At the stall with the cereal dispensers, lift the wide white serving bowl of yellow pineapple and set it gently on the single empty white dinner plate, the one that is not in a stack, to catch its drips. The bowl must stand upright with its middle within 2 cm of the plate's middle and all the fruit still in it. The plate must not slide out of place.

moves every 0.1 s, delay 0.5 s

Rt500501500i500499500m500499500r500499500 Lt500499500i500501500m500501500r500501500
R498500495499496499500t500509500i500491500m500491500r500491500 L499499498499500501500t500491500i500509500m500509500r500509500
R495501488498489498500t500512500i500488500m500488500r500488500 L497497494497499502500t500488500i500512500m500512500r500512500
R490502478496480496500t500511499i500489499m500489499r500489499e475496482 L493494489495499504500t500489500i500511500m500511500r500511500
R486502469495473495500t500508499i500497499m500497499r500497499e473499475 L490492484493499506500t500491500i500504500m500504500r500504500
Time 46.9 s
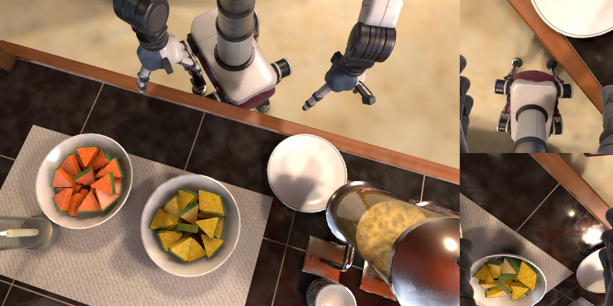C575 R456663344500600500588500547126t500425645i523574647m500574647r477574647e486553397 L565683342500600500412500453126t500576645i523426647m500426647r477426647e572581408

R484502463493469495500t500503500i500496500m500496500r500496500e473503472 L489491481491498508500i500504500m500504500r500504500
R484503462491467495500t500503502i500496501m500496501r500496501e474506472 L490491481490498509500t500502501i500502500m500502500r500502500
R484503463490467496500t500498500i500497500m500497500r500497500e474507473 L489492481491498508500t500492502i500508501m500508501r500508501
R484503463489467496500t500502499e470507475 L488493481491498508500t500499499i500502500m500502500r500502500
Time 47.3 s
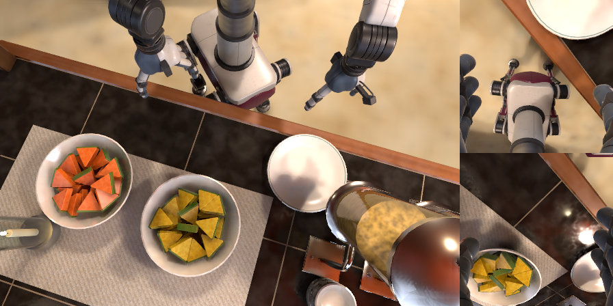C575 R455663341502600498582499557112t500434646i523563647m500563647r477563647e482552395 L564682340498600497412497452113t500566645i523436647m500436647r477436647e573581408

R485503467490472497500t500509500i500495500m500495500r500495500e473507479 L490495484492498507500t500493500i500503500m500503500r500503500
R489502475492479498500t500502499i500501500m500501500r500501500e478506485 L493496488494499505500t500485500i500508500m500508500r500508500
R494501486494487499500i500501500m500501500r500501500 L497497493496500503500t500499500i500501500m500501500r500501500
R498500495497495500500 L498498497498500502500t500505498i500497499m500497499r500497499
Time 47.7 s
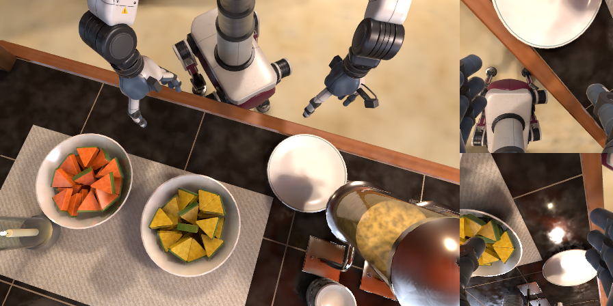C575 R449665325513599491547502588102t500438646i523558647m500558647r477558647e471553383 L559678332487598484415481451104t500562646i523441647m500441647r477441647e576581409

Li500494499m500494499r500494499
hold
Rt500501500i500499500m500499500r500499500 Lt500500499i500501500m500501500r500501500
R498501496498497500500t500510500i500491500m500491500r500491500 L499500498500500501500t500488500i500510500m500510500r500510500
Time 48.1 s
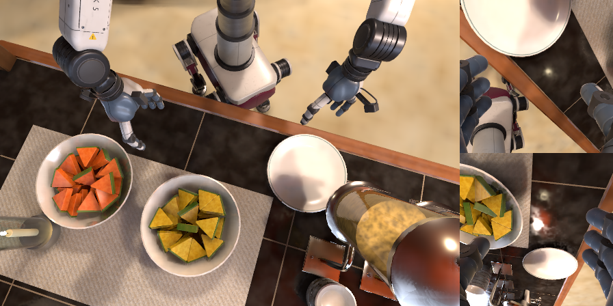C575 R443666312521597486512512599096t500442645i523556647m500556647r477556647e459556374 L555676325479594474418469452087t500552647i523447647m500447647r477447647e579582409

R496501490497491500500t500512500i500488500m500488500r500488500 L497498495498500502500t500485500i500513500m500513500r500513500
R492501481494483499500t500511500i500488500m500488500r500488500e483506489 L495496489496499504500t500489500i500512500m500512500r500512500
R488502471490476499500t500507500i500488500m500488500r500488500e474510485 L492495484494499506500i500512500m500512500r500512500
R484503465487471500500t500505500i500488500m500488500r500488500e469514482 L490494481492499508500t500497500i500512500m500512500r500512500
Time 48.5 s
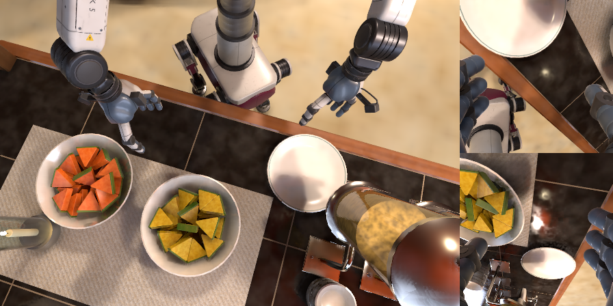C575 R443666312522596485509514599099t500440645i523557647m500557647r477557647e458556373 L555676325478594473418467452099t500559645i523443646m500443646r477443646e580582409

R483503462485468500500t500505500i500488500m500488500r500488500e466517482 L488494479491498509500t500496500i500511500m500511500r500511500
R484503461483468501500t500507500i500494500m500494500r500494500e463520483 L488495479491498509500t500493500i500505500m500505500r500505500
R484504461482468501500t500509500i500495500m500495500r500495500e466522483 L487497479491499509500t500491500i500504500m500504500r500504500
R483504461481468502500t500511500i500496500m500496500r500496500e466525484 L487497478491499509500t500497500
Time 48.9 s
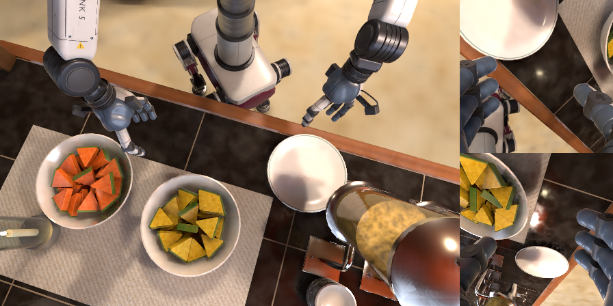C575 R441666306525595482491520598077t500451645i523546647m500546647r477546647e453557371 L553674321474592469420462453074t500547645i523455646m500455646r477455646e581584408

R483504460480469502500t500501500i500499500m500499500r500499500e465528485 L487499478491499509500t500489499i500508499m500508499r500508499
R483505461480470503500t500508499i500494499m500494499r500494499e471532483 L486500479491499509500t500495500i500501500m500501500r500501500
R484506461479471504500t500504500i500498500m500498500r500498500e474535484 L486501479491499510500t500495500
R485507461478471504500t500505500i500499500m500499500r500499500e475540484 L486503479491499510500
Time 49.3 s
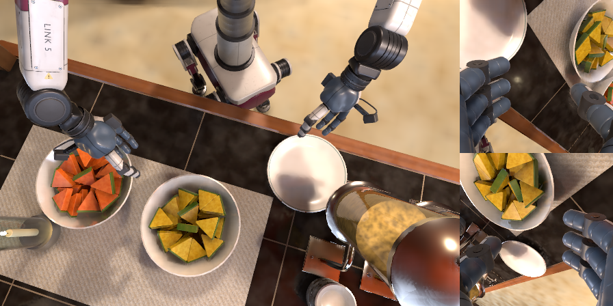C575 R434667289535591476449540576060t500456645i523534647m500534647r477534647e439565363 L548672312464583458427446457059t500543645i523466647m500466647r477466647e585588407

R485507460477472504500t500505500i500498500m500498500r500498500e481545483 L486503479491499509500
R485506463478475504500t500512498i500494499m500494499r500494499e485547483 L486503481491499509500
R487506467480478504500t500501500i500501500m500501500r500501500 L487505484492499508500
R490504475483483504500 L491504487494499506500
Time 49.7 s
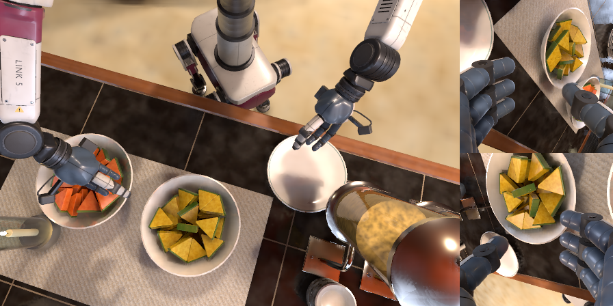C575 R428669274543585470423552538051t500462645i523531647m500531647r477531647e426577355 L542671304455573448434434463047t500535645i523471646m500471646r477471646e588597404

R493503483488489502500 L494503491496499504500
R496502490493494501500 L497501496498500503500
R499501496
hold
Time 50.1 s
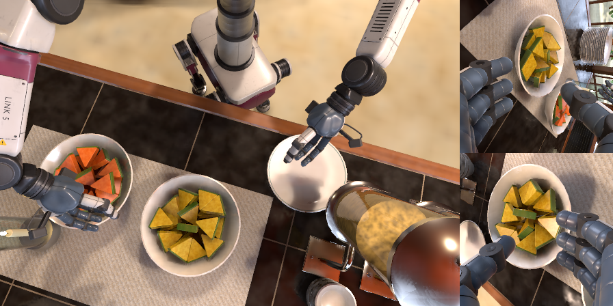C575 R420672256552577464415549482037t500472644i523527646m500527646r477527646e418596347 L535672294446558439446420473048t500534645i523469646m500469646r477469646e590610401

hold
hold
R500503500 L500503500
R500508500e504508497 L500508500e498504499
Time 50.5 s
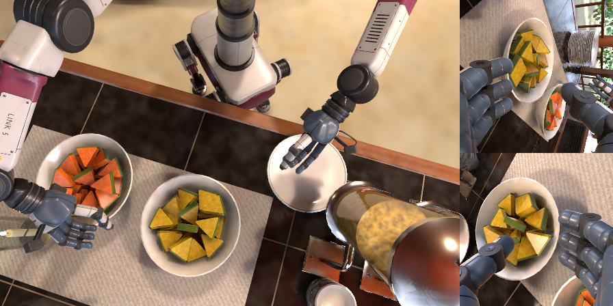C575 R418673249555574461417542462044t500469645i523530647m500530647r477530647e415612344 L533673290444552436451416476048t500534645i523468646m500468646r477468646e589618400

R500516500e507515496 L500516499e497508498
R500523499e507519495 L499523499e498514497
R501527498e508522494 L500527499e500518496
R501530500e508523493 L500530500500500500500e501520495
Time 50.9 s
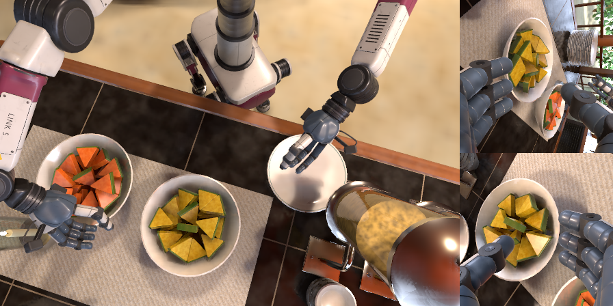C575 R418673249555573460418542462044t500468645i523530647m500530647r477530647e415612344 L533673290443552436451416476048t500534645i523468646m500468646r477468646e590618400

R500529500501500501500e507521493 L500529500e503520495
R500524499e507517494 L500524499e504517495
R500520500e506514494 L501520500e505514495
R500519501e506513494 L500519501501500500500e505514495
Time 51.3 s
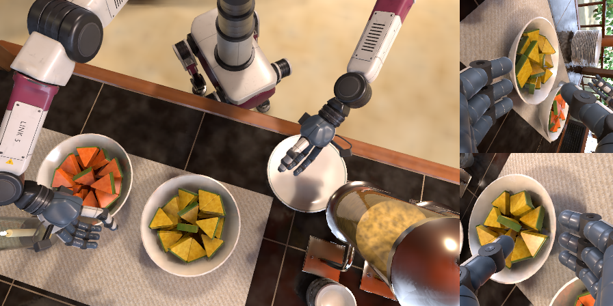C575 R418681249556573461418542462044t500468645i523530647m500530647r477530647e418617342 L533681290443552436451416476048t500534645i523468646m500468646r477468646e589622399

R500518500e506512494 L500518500e505513495
R501518499e506511494 L500518499e506512494
R500519500e507512492 L500519500e508513493
R500519501e509512491 L500519500e509514493
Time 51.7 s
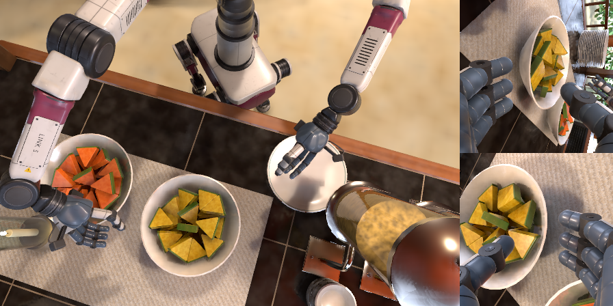C575 R418693249555574461417542462044t500468645i523530647m500530647r477530647e421626339 L533693290443552436451416476048t500534645i523468646m500468646r477468646e590630396

R500515500e510510491 L500515500499500500500e509510494
R500508501499500499500e511507492 L500508500e509505495
R500501501e509503494 L499501501e505499497
R500498500 L499497500499500500500e501496500
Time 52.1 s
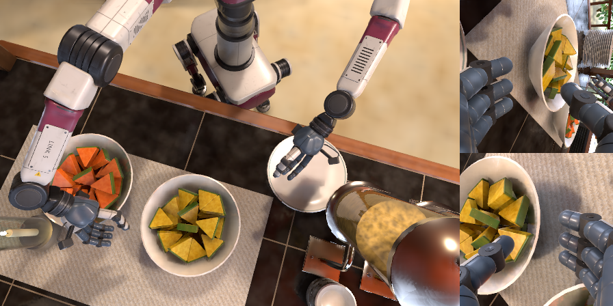C575 R418701249555574461417542462044t500468645i523530647m500530647r477530647e424631337 L533702290443552436451417475048t500534645i523468646m500468646r477468646e592636394

Le499498501
hold
hold
R507503491t500503500i500497500m500497500r500497500 L501503499
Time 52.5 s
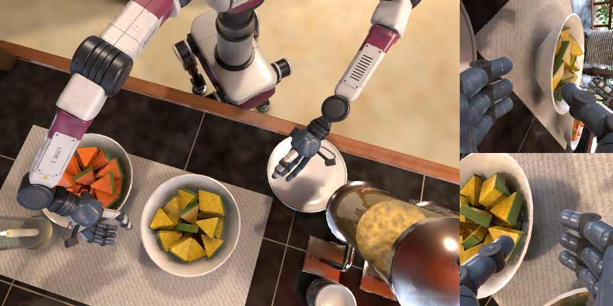C575 R418706249555574461417542462044t500468645i523530647m500530647r477530647e428635333 L533707290444552436451416476048t500534645i523468646m500468646r477468646e596640392

R513503484t500505500i500495500m500495500r500495500
R519509479
R523517477t500505500i500495500m500495500r500495500
R523525484t500505500i500495500m500495500r500495500
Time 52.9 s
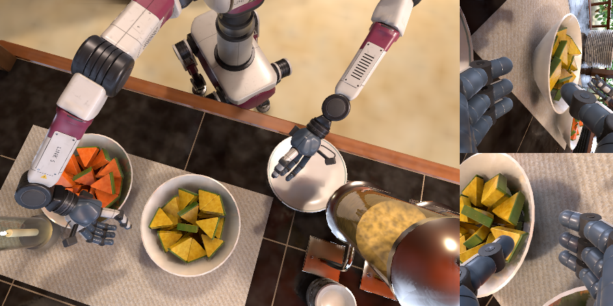C575 R418705249556573460418542462044t500468645i523530647m500530647r477530647e429635333 L532706290444551435451416477048t500534645i523468646m500468646r477468646e597639392

R521530493t500505500i500495500m500495500r500495500
R517529500499500500500t500505500i500495500m500495500r500495500
R513526503t500505500i500495500m500495500r500495500
R509519504t500505500i500495500m500495500r500495500
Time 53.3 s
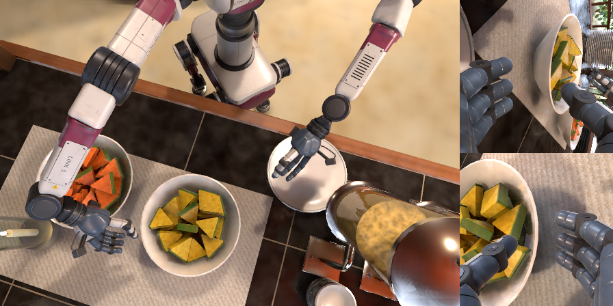C575 R424708242556573461418542462036t500472645i523526646m500526646r477526646e431640330 L533706290444551435451416477048t500534645i523468646m500468646r477468646e597639392

R506511503t500505500i500495500m500495500r500495500
R503505502t500504500i500495500m500495500r500495500
Rt500504500i500495500m500495500r500495500
Rt500504500i500495500m500495500r500495500
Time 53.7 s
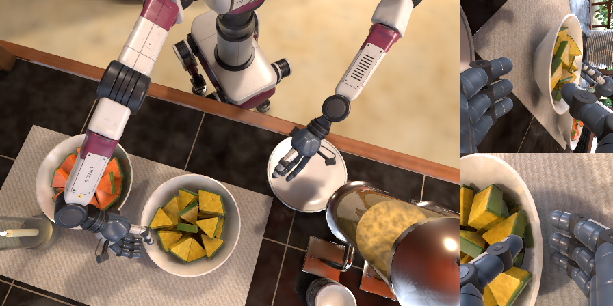C575 R433720240556573461418542462025t500478645i523520646m500520646r477520646e435648328 L533706290444551435451416477048t500534645i523468646m500468646r477468646e597639392

Rt500504500i500495500m500495500r500495500
Rt500504500i500495500m500495500r500495500
Rt500505500i500495500m500495500r500495500
Rt500499500i500495500m500495500r500495500 L500500500
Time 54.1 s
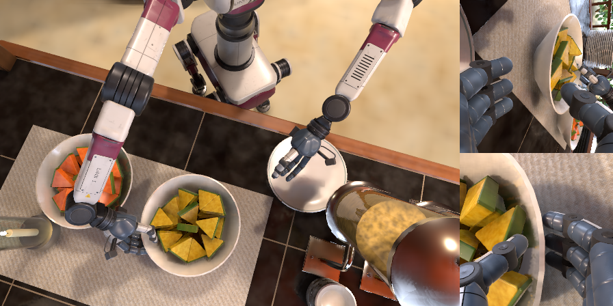C575 R435724241556573460418542462015t500482645i523515647m500515647r477515647e437649327 L533706290444551435451416477048t500534645i523468646m500468646r477468646e597640392

Rt500505498i500498499m500498499r500498499
Rt500515493i500493496m500494497r500494497
Rt500524487i500489494m500490494r500490494
Rt500525485i500487493m500489494r500490494
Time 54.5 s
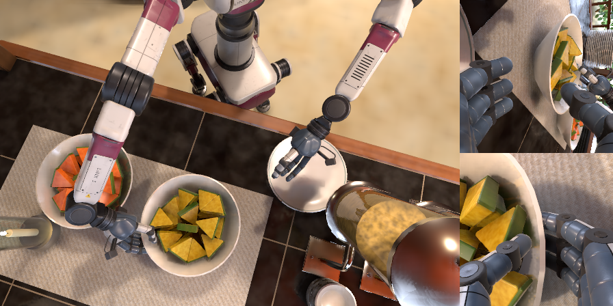C575 R435724241556573461418542462005t500486645i523509647m500509647r477509647e437649327 L533706290444551435451416477048t500534645i523468646m500468646r477468646e597640392

Rt500524486i500485493m500488494r500492496
hold
Rt500523487
hold
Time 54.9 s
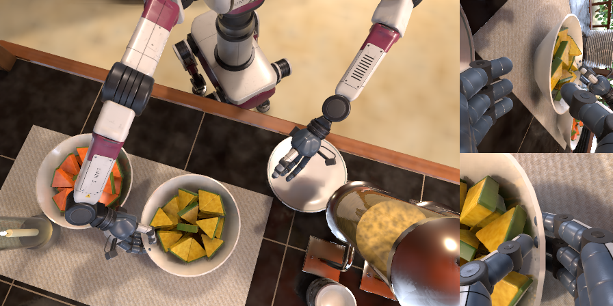C575 R435724241556573461418542462000t500488644i523508646m500505646r477503645e437649327 L533706290444551435451416477048t500534645i523468646m500468646r477468646e597640392

hold
R501500501
R504500503
R510500505
R516500508
R523499511t500520488i500483492m500486493r500490495
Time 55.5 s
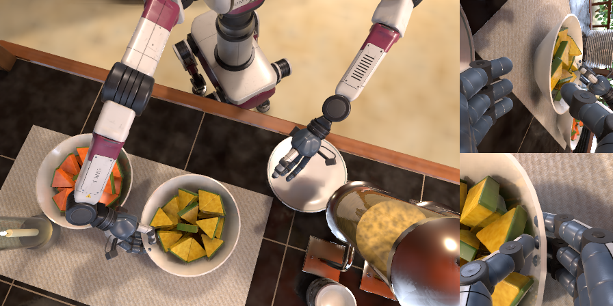C575 R435724241556573461418542462000t500490644i523507646m500505645r477502644e437649327 L533706290444551435451416477048t500534645i523468646m500468646r477468646e597640392

R528499512
R529499512
R529499512
R530499513
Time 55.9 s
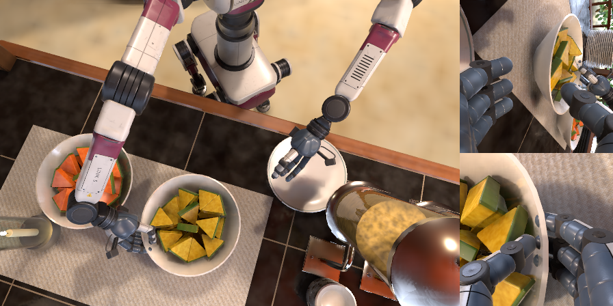C575 R436724241555573460417542462000t500491643i523508646m500506645r477503644e439646327 L532706290444551435451416477048t500534645i523468646m500468646r477468646e597640392

R530499513
R528500512t500519490i500482492m500485493r500489495e508484505
R525500511e494484506
R522499510e488484507
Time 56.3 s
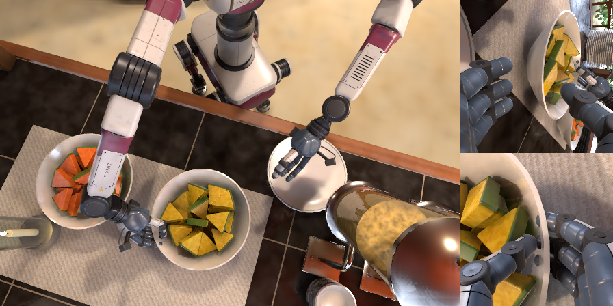C575 R443724245555573460417542463000t500492643i523509647m500506646r477504645e445638328 L532706290444551435451416477048t500534645i523468646m500468646r477468646e597640392

R520499508e487488506
R516500506e493493504
R512499504e497495503
hold
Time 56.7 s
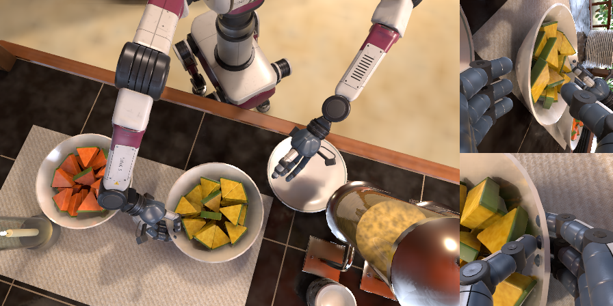C575 R455724250555573460417541462000t500492643i523509647m500506646r477504645e450632329 L532706290444551435451416477048t500534645i523468646m500468646r477468646e597640392

hold
hold
hold
R504500501i500482491r500488494 L496504497t500496500i500504500m500504500r500504500
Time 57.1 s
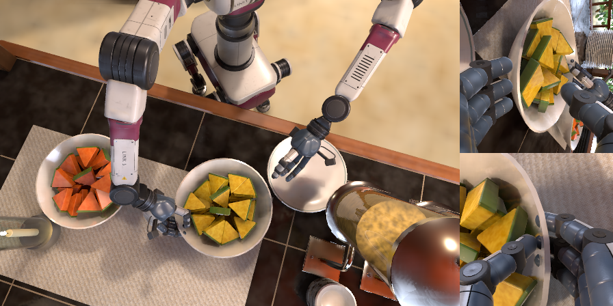C575 R461724253555573460417541462000t500492643i523509647m500506646r477504645e446626332 L533706290444551435451416476048t500534645i523468646m500468646r477468646e597640391

R503500501 L492509493t500495500i500505500m500505500r500505500
R502500500 L489517492500498500500
R501500499 L489523492500497500500t500495500i500505500m500505500r500505500
R500499499 L488527493500498500500t500495500i500505500m500505500r500505500
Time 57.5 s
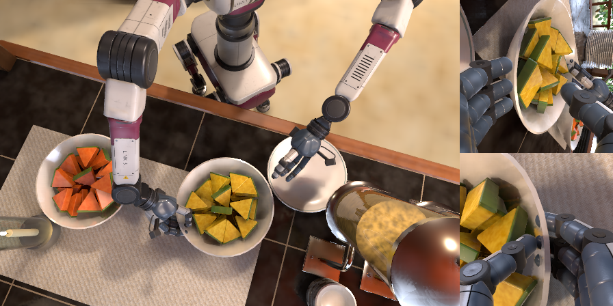C575 R462724253555573460417542462000t500492643i523509647m500506646r477504645e445626332 L532706290444551435451416477048t500534645i523468646m500468646r477468646e597640391

R499500499 L488526493500498500500t500495500i500505500m500505500r500505500
R499500498 L489522495t500495500i500505500m500505500r500505500
R498499498 L491518496t500495500i500505500m500505500r500505500
L494513496t500495500i500505500m500505500r500505500
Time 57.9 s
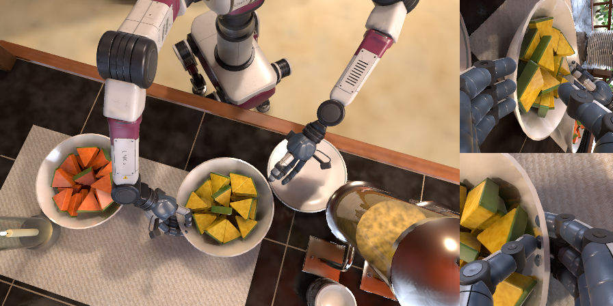C575 R462724254555573460417542462000t500492643i523509647m500506646r477504645e445626332 L530709288444551435451416476041t500531645i523472646m500472646r477472646e594643389

L496509498t500495500i500505500m500505500r500505500
R498499499 L498504499t500495500i500505500m500505500r500505500
Lt500495500i500505500m500505500r500505500
Lt500495500i500505500m500505500r500505500
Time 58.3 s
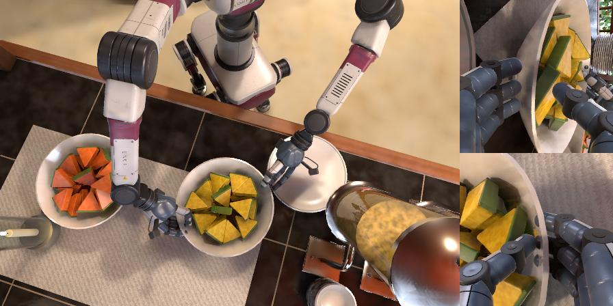C575 R462724253556573461418542462000t500491644i523508646m500505645r477503645e445627332 L524721285446551433452416475029t500525645i523478646m500478646r477478646e589653386

Lt500496500i500505500m500505500r500505500
Lt500495500i500505500m500505500r500505500
Lt500501500i500505500m500505500r500505500
Li500505500m500505500r500505500
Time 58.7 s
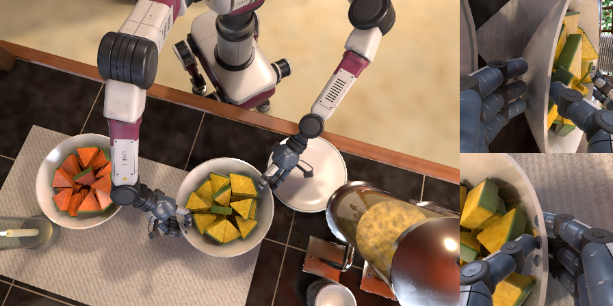C575 R461724253556573461418542462000t500491644i523508646m500505645r477503644e445627332 L523725284446551433452416475019t500520645i523483646m500483646r477483646e587657385

Li500505500m500505500r500505500
Lt500495498i500501499m500501499r500501499
Lt500484494i500504497m500504497r500505497
Lt500476489i500509495m500509495r500509495
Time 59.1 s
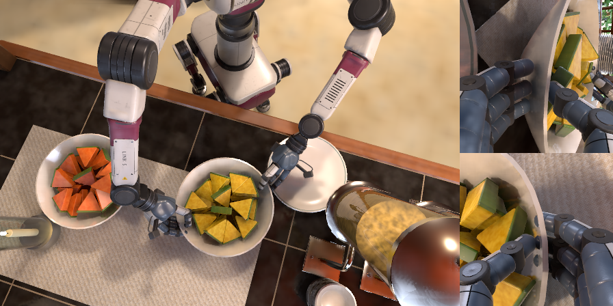C575 R461724253556573461418542462000t500491644i523508646m500505645r477503644e445627332 L522725284446551433452416475009t500516645i523489647m500489647r477489647e586657385

Lt500474487i500510495m500510495r500512494
Li500508496m500510495r500514493
Lt500476487i500506497m500510495r500515493
hold
hold
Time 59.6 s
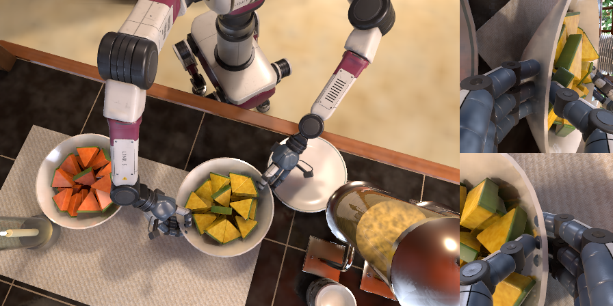C575 R461724253556573461418542462000t500490644i523508646m500505645r477503644e445627332 L522725284446551433452416475002t500515645i523495645m500495645r477493646e586657385

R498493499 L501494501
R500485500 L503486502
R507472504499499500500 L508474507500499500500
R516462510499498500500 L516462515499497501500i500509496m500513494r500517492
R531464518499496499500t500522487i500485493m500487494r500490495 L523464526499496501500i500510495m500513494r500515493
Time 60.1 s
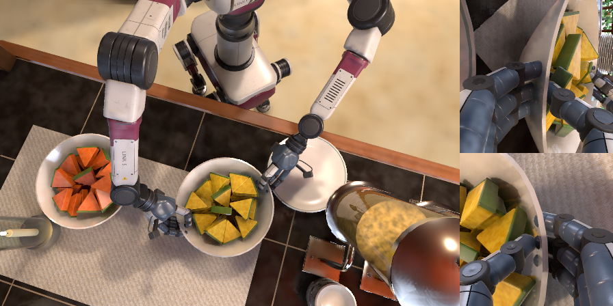C575 R461724253556573461418542462000t500490644i523507646m500505645r477503644e445627332 L522725284446551433451416475000t500512644i523499643m500496645r477493646e586657385

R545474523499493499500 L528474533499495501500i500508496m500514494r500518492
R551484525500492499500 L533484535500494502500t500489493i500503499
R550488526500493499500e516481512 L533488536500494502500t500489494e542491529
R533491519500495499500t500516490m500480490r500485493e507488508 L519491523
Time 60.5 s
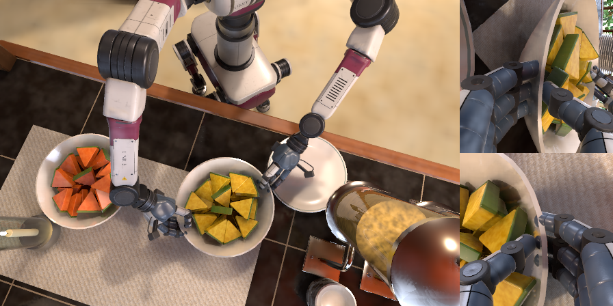C575 R462720253555574461418542462000t500491643i523508647m500506646r477504645e446623333 L524721284447553434451417474000t500509643i523496645m500493646r477491647e588652385

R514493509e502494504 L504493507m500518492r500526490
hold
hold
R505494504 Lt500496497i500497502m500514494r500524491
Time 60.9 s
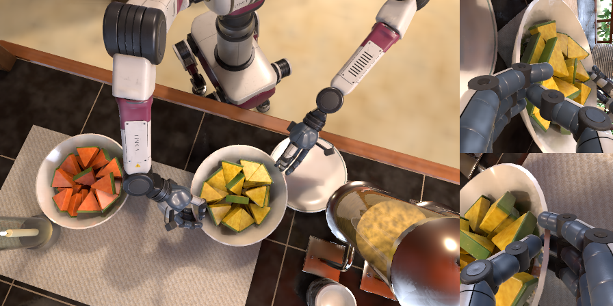C575 R477711261558574465420541456000t500496642i523510647m500511648r477508646e453613339 L537711298452552429453417470000t500499638i523506640m500491647r477483649e606642396

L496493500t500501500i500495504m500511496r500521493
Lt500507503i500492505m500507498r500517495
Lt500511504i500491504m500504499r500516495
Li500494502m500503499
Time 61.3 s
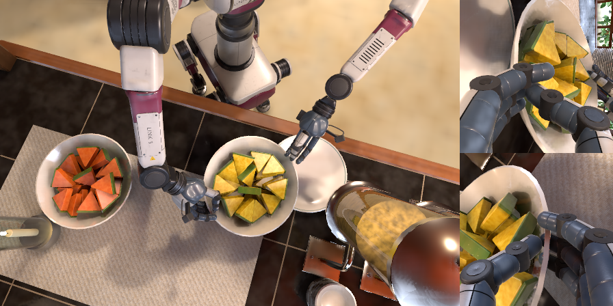C575 R484710265558574467421541454000t500496642i523510647m500511648r477508647e455610341 L543711304454553428454417469000t500499639i523507640m500490648r477482650e612640401

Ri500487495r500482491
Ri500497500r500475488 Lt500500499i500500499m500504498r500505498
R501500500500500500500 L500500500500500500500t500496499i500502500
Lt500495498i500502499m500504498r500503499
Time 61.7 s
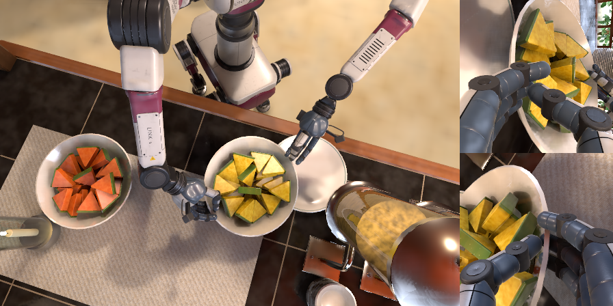C575 R484710265558574467422541454000t500496642i523510647m500511648r477508647e455610341 L543711304454553428453417469000t500502640i523502644m500491648r477477651e612640401

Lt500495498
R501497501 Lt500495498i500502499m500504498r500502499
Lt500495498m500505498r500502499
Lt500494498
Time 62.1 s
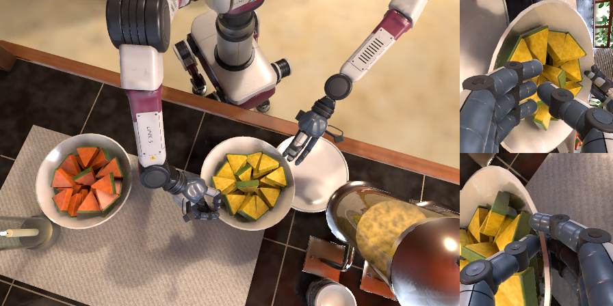C575 R485709265559573467422541453000t500495642i523504645m500510648r477512648e455610341 L542710303454552428455416469000t500510643i523497645m500493647r477496646e612641400

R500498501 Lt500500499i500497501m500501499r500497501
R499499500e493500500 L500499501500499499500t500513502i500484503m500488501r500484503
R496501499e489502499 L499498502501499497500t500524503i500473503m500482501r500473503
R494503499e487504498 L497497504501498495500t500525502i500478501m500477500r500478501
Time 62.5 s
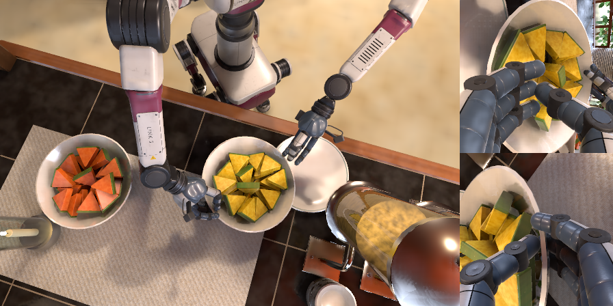C575 R485710265559573466422541453000t500495642i523504646m500509648r477511648e455610341 L542710303454552428454417469000t500507642i523499644m500494646r477499645e612640400

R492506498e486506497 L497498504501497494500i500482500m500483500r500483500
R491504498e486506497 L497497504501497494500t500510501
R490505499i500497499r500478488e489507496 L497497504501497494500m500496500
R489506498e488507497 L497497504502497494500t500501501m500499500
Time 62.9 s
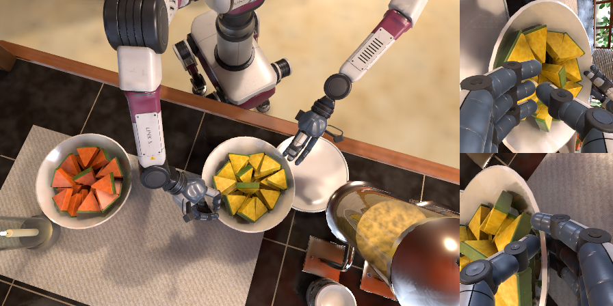C575 R484710265559573466422541452000t500495642i523504646m500509648r477511648e454610341 L542709303455553428454417469006t500512642i523491646m500488647r477491646e611640400

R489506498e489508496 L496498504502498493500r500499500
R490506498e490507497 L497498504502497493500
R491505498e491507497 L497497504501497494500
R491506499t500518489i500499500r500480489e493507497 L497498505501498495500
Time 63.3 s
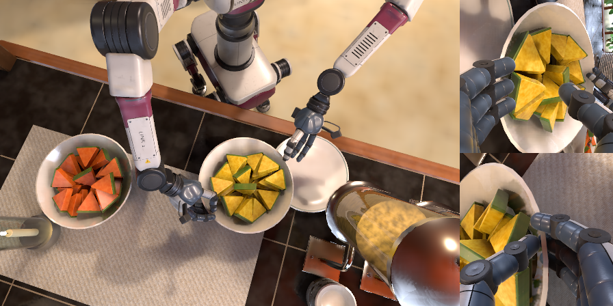C575 R481714264559573466422541452000t500494642i523504646m500509647r477509648e448613339 L541709305462557427448422465046t500532644i523470647m500469647r477471647e606633399

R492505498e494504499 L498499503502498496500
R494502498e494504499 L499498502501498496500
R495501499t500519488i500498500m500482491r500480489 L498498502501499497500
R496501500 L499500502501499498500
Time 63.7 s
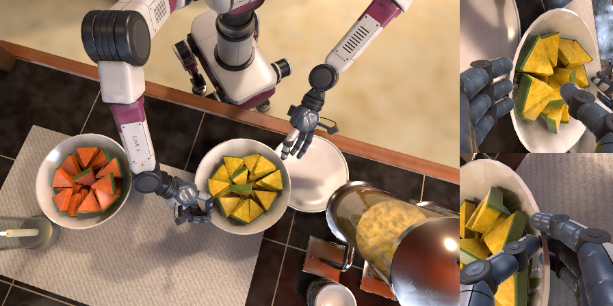C575 R478718263560573466422541452000t500494642i523504645m500509647r477508647e442616338 L540708307471562427443428461047t500533645i523469647m500469647r477470647e598624398

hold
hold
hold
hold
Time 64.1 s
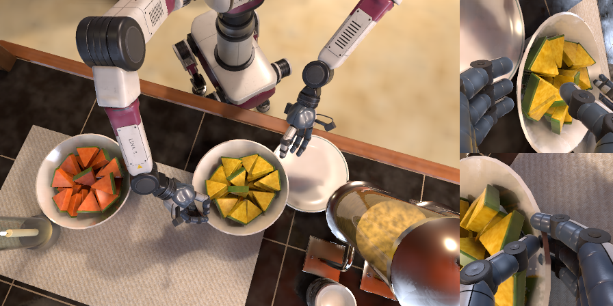C575 R476720263560573466422541452000t500494642i523504646m500509647r477508647e439620337 L539707307476564427440432459047t500533645i523469647m500469647r477470647e591619398

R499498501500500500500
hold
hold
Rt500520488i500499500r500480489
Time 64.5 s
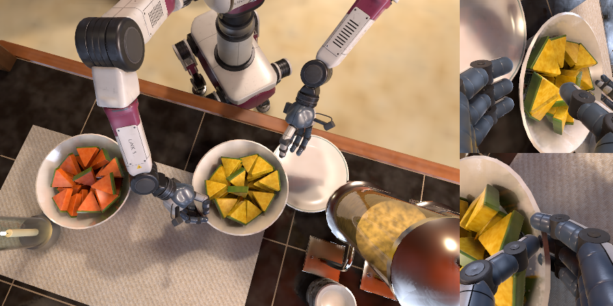C575 R476721263560573466422541452000t500494642i523504646m500508647r477507647e438620336 L539707308478565428439433458047t500533645i523469647m500469647r477470647e589617398

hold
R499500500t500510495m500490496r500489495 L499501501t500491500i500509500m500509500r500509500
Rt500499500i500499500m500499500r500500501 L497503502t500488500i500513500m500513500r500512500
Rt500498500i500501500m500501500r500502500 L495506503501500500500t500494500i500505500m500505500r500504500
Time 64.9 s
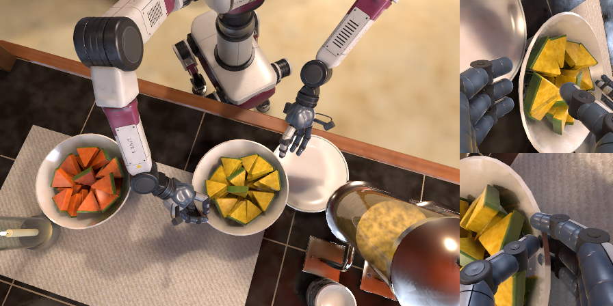C575 R476721263560572465422541452000t500494642i523504646m500508647r477507647e438620337 L539707308478566428439433458047t500533645i523469647m500469647r477470647e589617398

Rt500497500i500503500m500503500r500503500 L493510504502499501500t500491498i500504499m500505499r500504499
Rt500497500i500505500m500503499r500503499 L492513504503498502500t500496500i500504500m500504500r500504500
Rt500491501i500511500m500508499r500508499 L491515502503498503500t500492498i500505499m500505499r500505499
R500501500t500490501i500512500m500510498r500510499 L491516499503499503500t500485494i500509497m500509497r500509497
R499502500501499500500t500491502m500507499r500507500 L492516496503499502500t500498499i500502499m500502499r500501499
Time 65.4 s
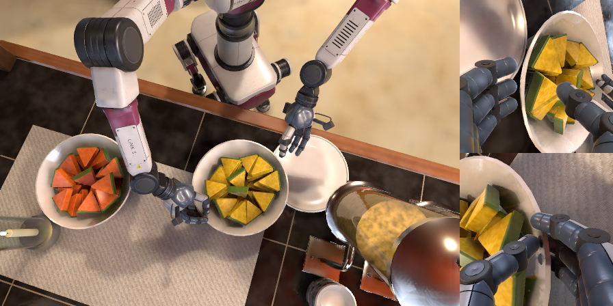C575 R476721262560572465422541452000t500494643i523504646m500509648r477508647e438620336 L539708308478566428439433458035t500527645i523475647m500475647r477476647e589618398

R499503499502497500500t500494501i500506501m500503500 L492515495502499501500t500494498i500504499m500504499r500503499
R500504498502496500500e501507496 L492514495t500507504i500497502m500497502r500497502
R502505498501495500500m500499500e499508496 L493514495t500506503
R502506498501494500500e499511496 L494512495
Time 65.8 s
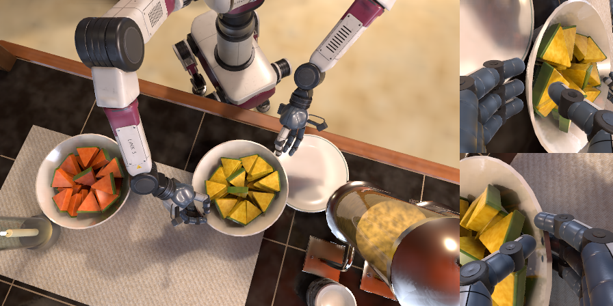C575 R476721263560573466422541452006t500489643i523509646m500513647r477512647e438620336 L535714310477568430442433454022t500520644i523481647m500481647r477481647e587621395

R502507498502494500500t500499500e499513494 L495512496m500499500
R501506497502494500500e503512494 L496509496
R501505498501494499500 L496506498
R502504499501496499500 L498503498
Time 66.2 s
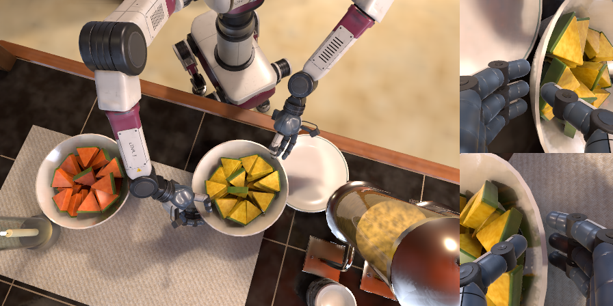C575 R476722262561573470424542450021t500481645i523518647m500520647r477519647e439622335 L532720308477569432444433451012t500514642i523485645m500485646r477484645e584626392

R501502500500498500500 L499501499
R500501500500499500500
hold
hold
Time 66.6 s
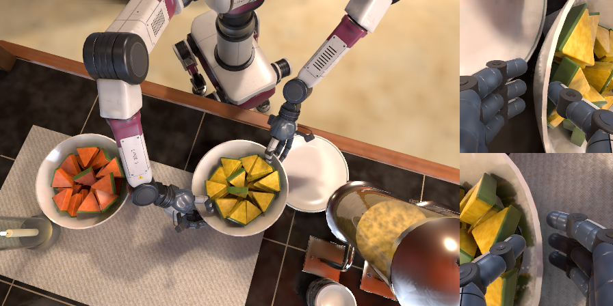C575 R476725261563574477429543445022t500480645i523519647m500519646r477519647e439627333 L529726306477569432444433451020t500520645i523482647m500482647r477482647e582632389

R500499500
hold
Rt500503500i500495500m500496500r500496500 L500500499t500496500i500504500m500504500r500504500
R501499500t500504500m500495500r500495500 Lt500495500i500505500m500505500r500505500
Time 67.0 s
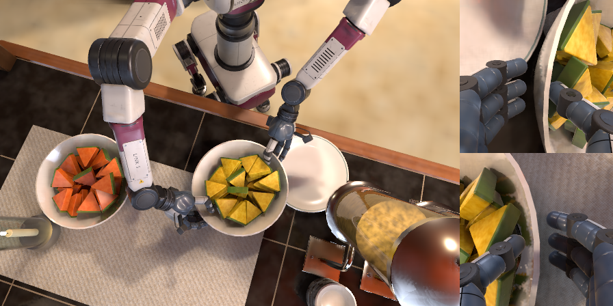C575 R477726261564574480431544442022t500480645i523519647m500519646r477519647e440630332 L529726306477569432444433451020t500520645i523482647m500482647r477482647e582633389

R502499500t500504500i500494500r500495500 L500499498t500495500i500505500r500505500
R502499500t500499500i500494500m500495500r500495500 L500499498t500501500i500505500m500505500r500505500
R502500500i500494500m500495500r500495500 Li500505500m500505500r500505500
Ri500494500m500495500r500495500 L500499499i500506500m500505500r500505500
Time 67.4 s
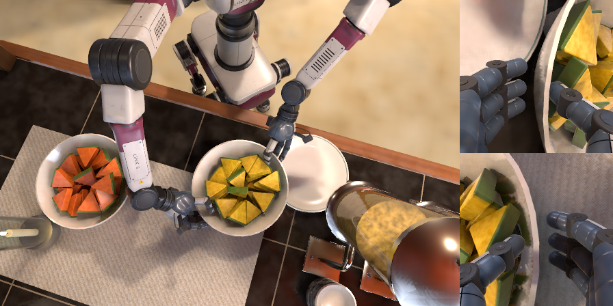C575 R477726261564574480431544442022t500479645i523519647m500519646r477519647e440630331 L529726306477569432444433451020t500520645i523482647m500482647r477482647e582633389

R501499500i500494500m500495500r500494500 Lt500501500i500506500m500505500r500505500
Ri500495500m500495500r500494500 Li500506500m500505500r500505500
Rm500495500r500494500 Lt500496499i500502499m500501499r500501499
Rt500501500m500499500r500499500 Lt500487495i500505497m500505497r500505497
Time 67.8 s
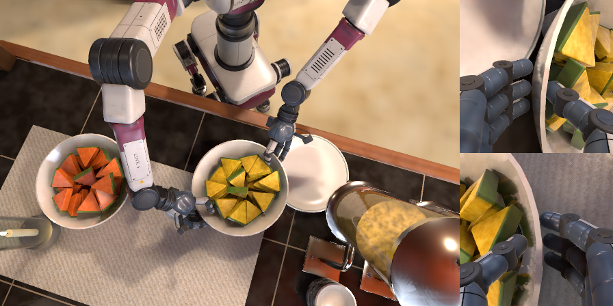C575 R477726261564574480431544442015t500482645i523513647m500514647r477514647e440629332 L529726305477569432444433452012t500517645i523487647m500487647r477487647e581632389

Rt500508498i500496498m500498499r500497498 Lt500478490i500509495m500509495r500509495
Rt500516494i500491496m500494497r500494496 Lt500475487i500512494m500512494r500512494
Rt500525488i500486493m500488494r500488494 Lr500512495
Rt500523488i500486493m500488494r500489495
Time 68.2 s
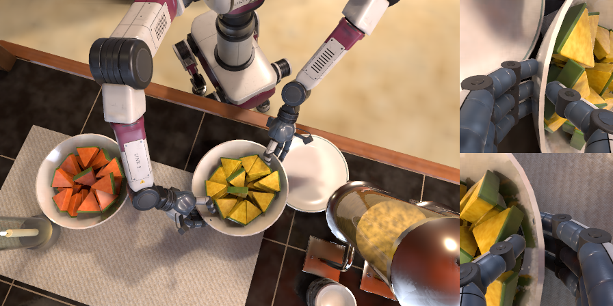C575 R478726261564574480431544442010t500480645i523506647m500508647r477507647e441629332 L529726305477569432444433451007t500518645i523494647m500494647r477493647e581632389

Rt500522489i500484492 Lm500510496
Rm500491496
hold
hold
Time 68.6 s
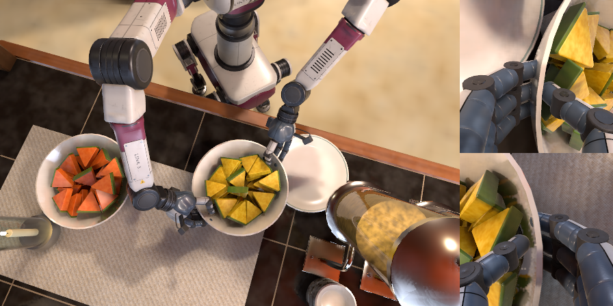C575 R478726261565574480431544442001t500485644i523504646m500503645r477502644e441629332 L528726304477569432444433451000t500512643i523497645m500496645r477496645e581632388

R500497501 L499497499
R502494502 L498494498
R504487503 L498487498
R506479505t500520490i500482491m500490495r500491495 L500479499t500480489m500512494r500514493
R511473507t500518491i500480490m500487494r500488494 L505472503t500482490i500514493m500514493r500516492
R517472511 L511471508499499501500
R524476514t500516491i500479488m500486492r500487493 L519476511
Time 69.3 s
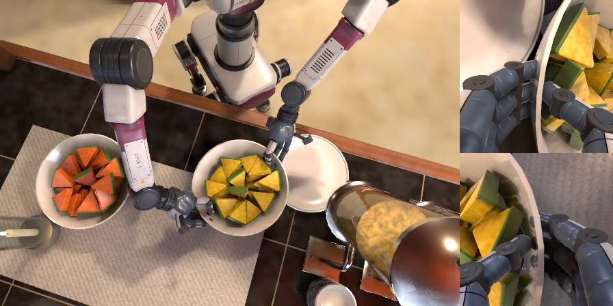C575 R478726261564574480431544443000t500487643i523504646m500502645r477500644e441629332 L528726304477570432443433451000t500512643i523497645m500496645r477496645e581632388

R530482517500498499500 L525481513
R534486519 L528485516
R537489521 L530488518499499500500
R537492522500498500500 L531491519
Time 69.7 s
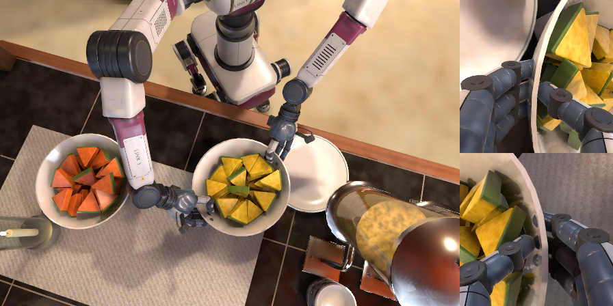C575 R479720262564574480431544443000t500490642i523506648m500504646r477502645e442623334 L529720305477570432443434451000t500509643i523495646m500494646r477493647e580626391

R537495521e509491505 L531494518t500483491m500516492r500518491
R536497521499498499500e501495503 L530496517499499501500
R534498520e499497502 L528498517
R530499519500498499500e498500500 L524499515
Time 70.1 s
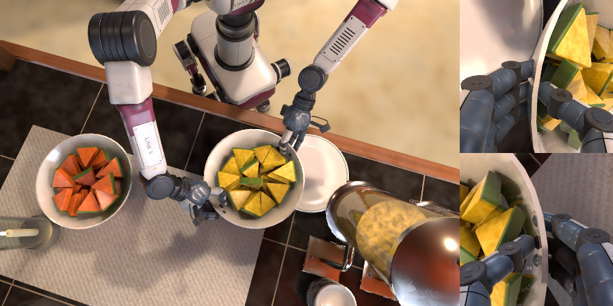C575 R490714268564574480431544443000t500490643i523506647m500504646r477502645e446616338 L540714311477570432444434450000t500509643i523495646m500494646r477493647e589620397

R526501516t500515492r500486493e497503498 L520500512
R519501512 L513499508499500500500
R512499509 L507499505
R507497506
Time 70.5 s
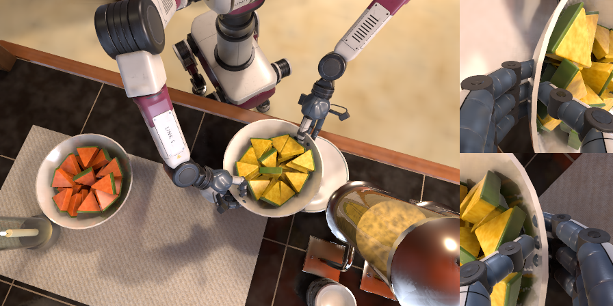C575 R505713276564574481432544442000t500490643i523506647m500504646r477502645e450612340 L554713319479570432445434449000t500509643i523495646m500494646r477493647e603619405

hold
L498494499
Lt500484491i500515492r500518490
R503495504
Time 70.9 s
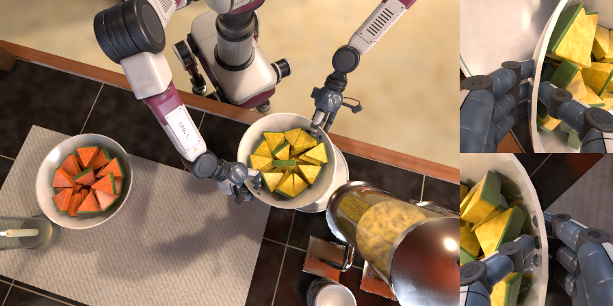C575 R514715281564575482432544441000t500489643i523506647m500504646r477502645e450613339 L563715325479570432445434449000t500509643i523495646m500494646r477493647e612621410

R505495504 L501494499
R508496504 L504494499
R514497504500499499500 L509494499
R518498504t500514493i500478488m500485492r500486492 L513495500499500500500
R522499504500499499500 L516496499500500500500
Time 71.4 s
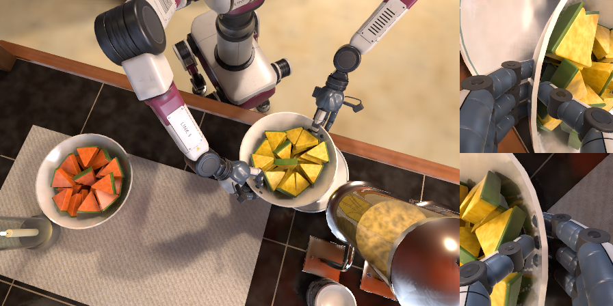C575 R516716282564574482432544441000t500489643i523506647m500504646r477502645e450614338 L564716326479570432445434449000t500509643i523495646m500494646r477493647e613621411

R523500503 L518498498
R523501502501499499500 L518499497t500485492m500516491
R522502501 L517500497
R520502500 L515500495
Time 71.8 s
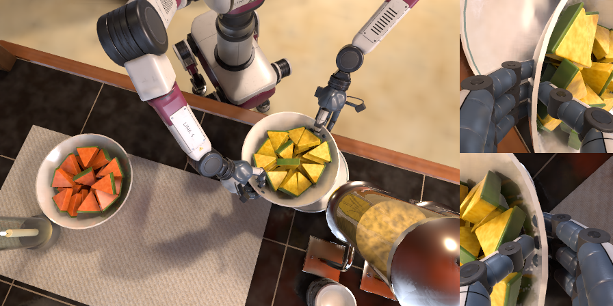C575 R517716282564574482432544441000t500489643i523506647m500504645r477502645e451614338 L566716326479570432445434449000t500509643i523495646m500494646r477493646e615622412

R517500499 L511500494499500500500
R514499499 L509499494
R512499499 L506498494
R510498499 L505497494
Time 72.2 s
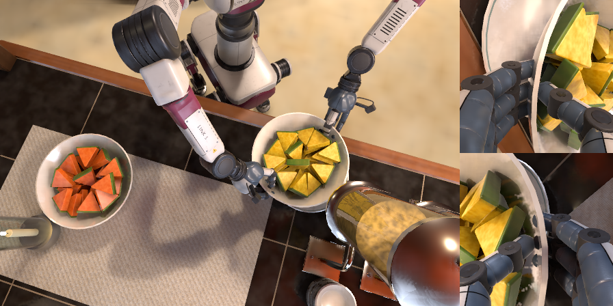C575 R526719282564575483432545442000t500489643i523506647m500504645r477502645e458616336 L575718326479571433445435448000t500509643i523495646m500494646r477493646e618622414

R508496498t500514494r500485491 L503496494
R507496499 L502495494
R506496500 L500495495
R505497501499499499500 L499497496
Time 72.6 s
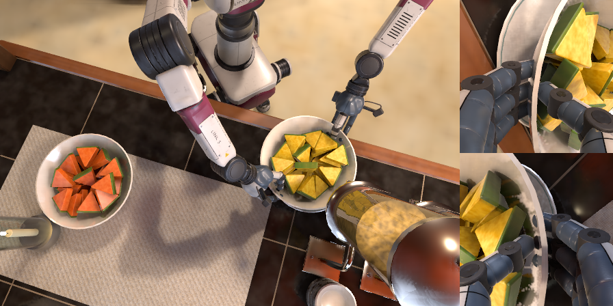C575 R532721280564575483432545442000t500489643i523506647m500504645r477502645e463620335 L581721324480572433445435447000t500509643i523495646m500494646r477493646e619624415

R504497501498499499500 L499498497497500500500
R504498502 L498499498
R503499502 L498501498498500501500
R503500503499499499500 L498501498
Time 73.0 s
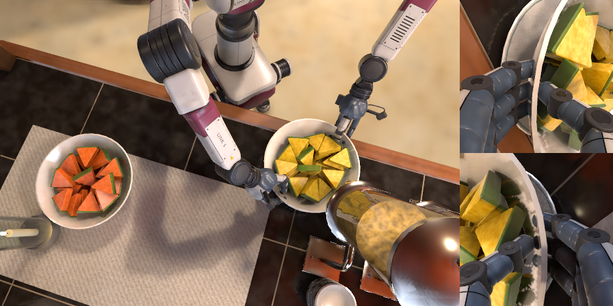C575 R535723278564575483432545442000t500489643i523506647m500504645r477502645e466622334 L583722322480572433445435447000t500509643i523495646m500494646r477493646e620626414

hold
hold
R502499502t500510495i500483491m500489494r500489494 L498500499t500488495i500510496m500511495r500513494
R501499501t500504498i500494497m500496498r500496498 L499500499t500496498i500503498m500504498r500504498
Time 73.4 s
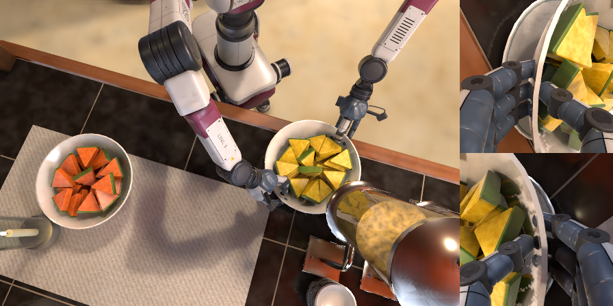C575 R536723277564574482433544441000t500489643i523506647m500504645r477501645e466623334 L584723321480570432445434448000t500510643i523496645m500495645r477494646e621628414

R501498500t500499500i500501500m500501500r500501500 L500499500t500501500i500499500m500499500r500499500
R500497499t500498500i500502500m500502500r500502500 L501499501t500502500i500497500m500498500r500498500
R498497498t500497500i500503500m500503500r500503500 L502498502t500502500i500496500m500496500r500496500
R497496497t500496500i500504500m500504500r500504500 L503496503t500503500i500496500m500496500r500496500
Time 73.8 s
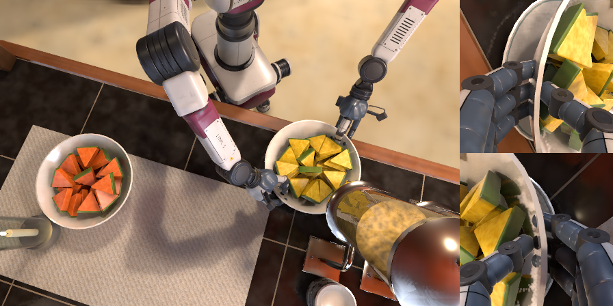C575 R535723277565574482433544441000t500489643i523506647m500504645r477501644e465623333 L584723321480570431445434449000t500510643i523496645m500495645r477494645e622629415

R495493496t500486501i500516499m500516501r500517501 L505493504t500513500i500484501m500485501r500485501
R494489495t500475501i500523499m500524501r500524502 L506489506t500525500i500482501m500478501r500482501
R491481493t500479501m500522501 L508481509t500522501i500478501r500481501
R488474492t500489500i500513500r500516501 L510474511t500511501m500486501r500486501
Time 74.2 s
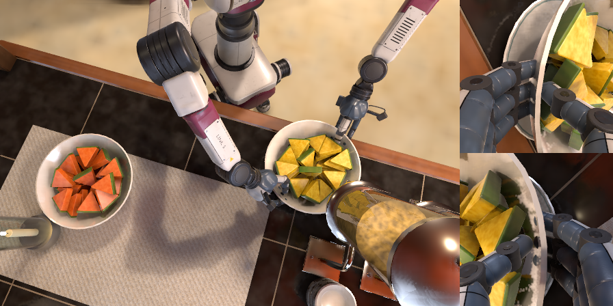C575 R535723277565574482433545440001t500487643i523508648m500505646r477503645e466623333 L584723322479570431445433449001t500513644i523495645m500494645r477493645e622629415

R485469494t500498500m500507500r500509500 L508469514r500492500
R482467497r500506500 L504467518i500496500r500496500
R481467504 L497467520m500498500
R481469509 L492470519
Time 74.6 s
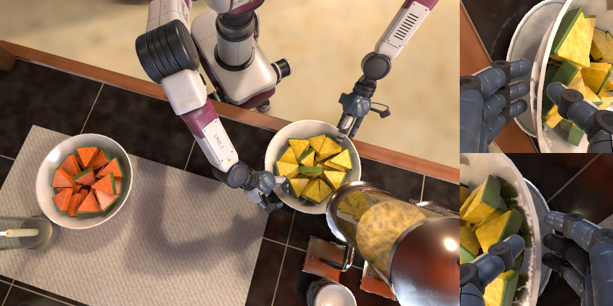C575 R534721276565574482433545440017t500479644i523516647m500514646r477512645e465622334 L586721323479569431446433449017t500520644i523486646m500485646r477485646e623627417

R485477510 L492477515
R490485508 L493484510
R495493504 L496493505
hold
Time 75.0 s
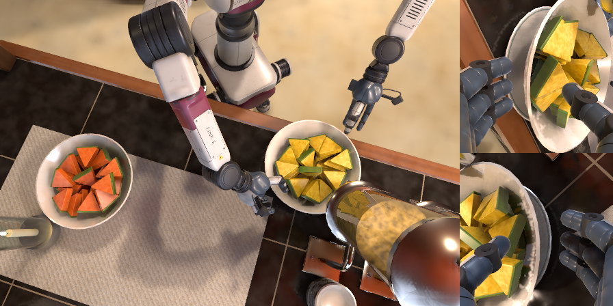C575 R527708273565574482433544440050t500464645i523533647m500532647r477532647e463614338 L589708329479569431446433449049t500535645i523468646m500468647r477468647e622615426

hold
hold
L500499500
hold
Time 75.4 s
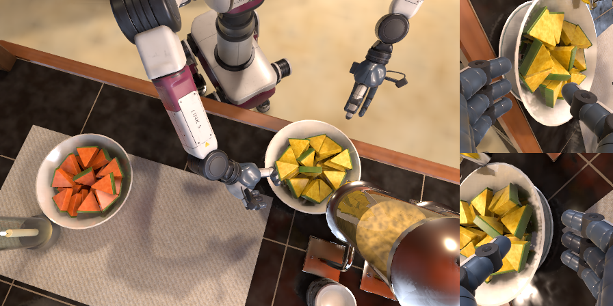C575 R521698277565574482433544440050t500465645i523533647m500533647r477533647e459605344 L586698336479569431446433449050t500535645i523467646m500467647r477468647e618606433

L500498500
hold
hold
hold
hold
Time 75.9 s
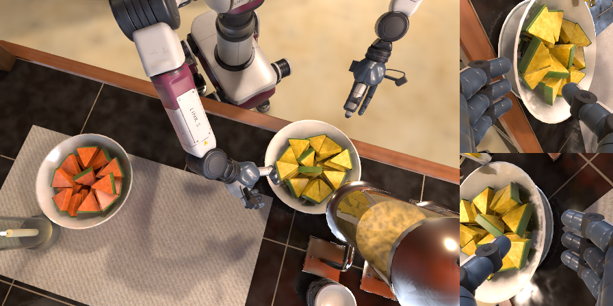C575 R520698277565574482433544440050t500465645i523533647m500533647r477533647e458605345 L586698337479569431445433449050t500535645i523467646m500467647r477468647e618605433

hold
hold
hold
hold
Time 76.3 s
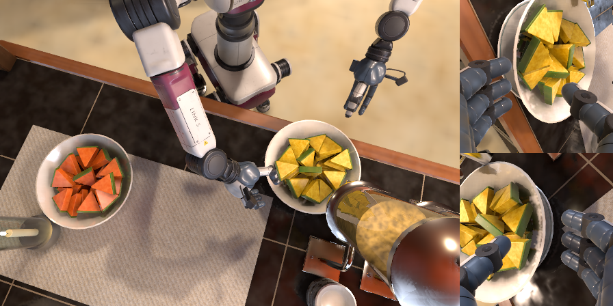C575 R520698277565574482433544440050t500465645i523533647m500533647r477533647e458605345 L586697337479569431445433449050t500535645i523467646m500467647r477468647e618604433

hold
hold
hold
hold
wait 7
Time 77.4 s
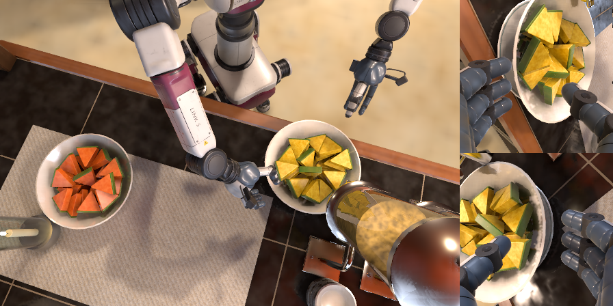C575 R520698277565574482433544440050t500465645i523533647m500533647r477533647e458605345 L586697337479569431445433449050t500535645i523467646m500467647r477468647e618604433

done
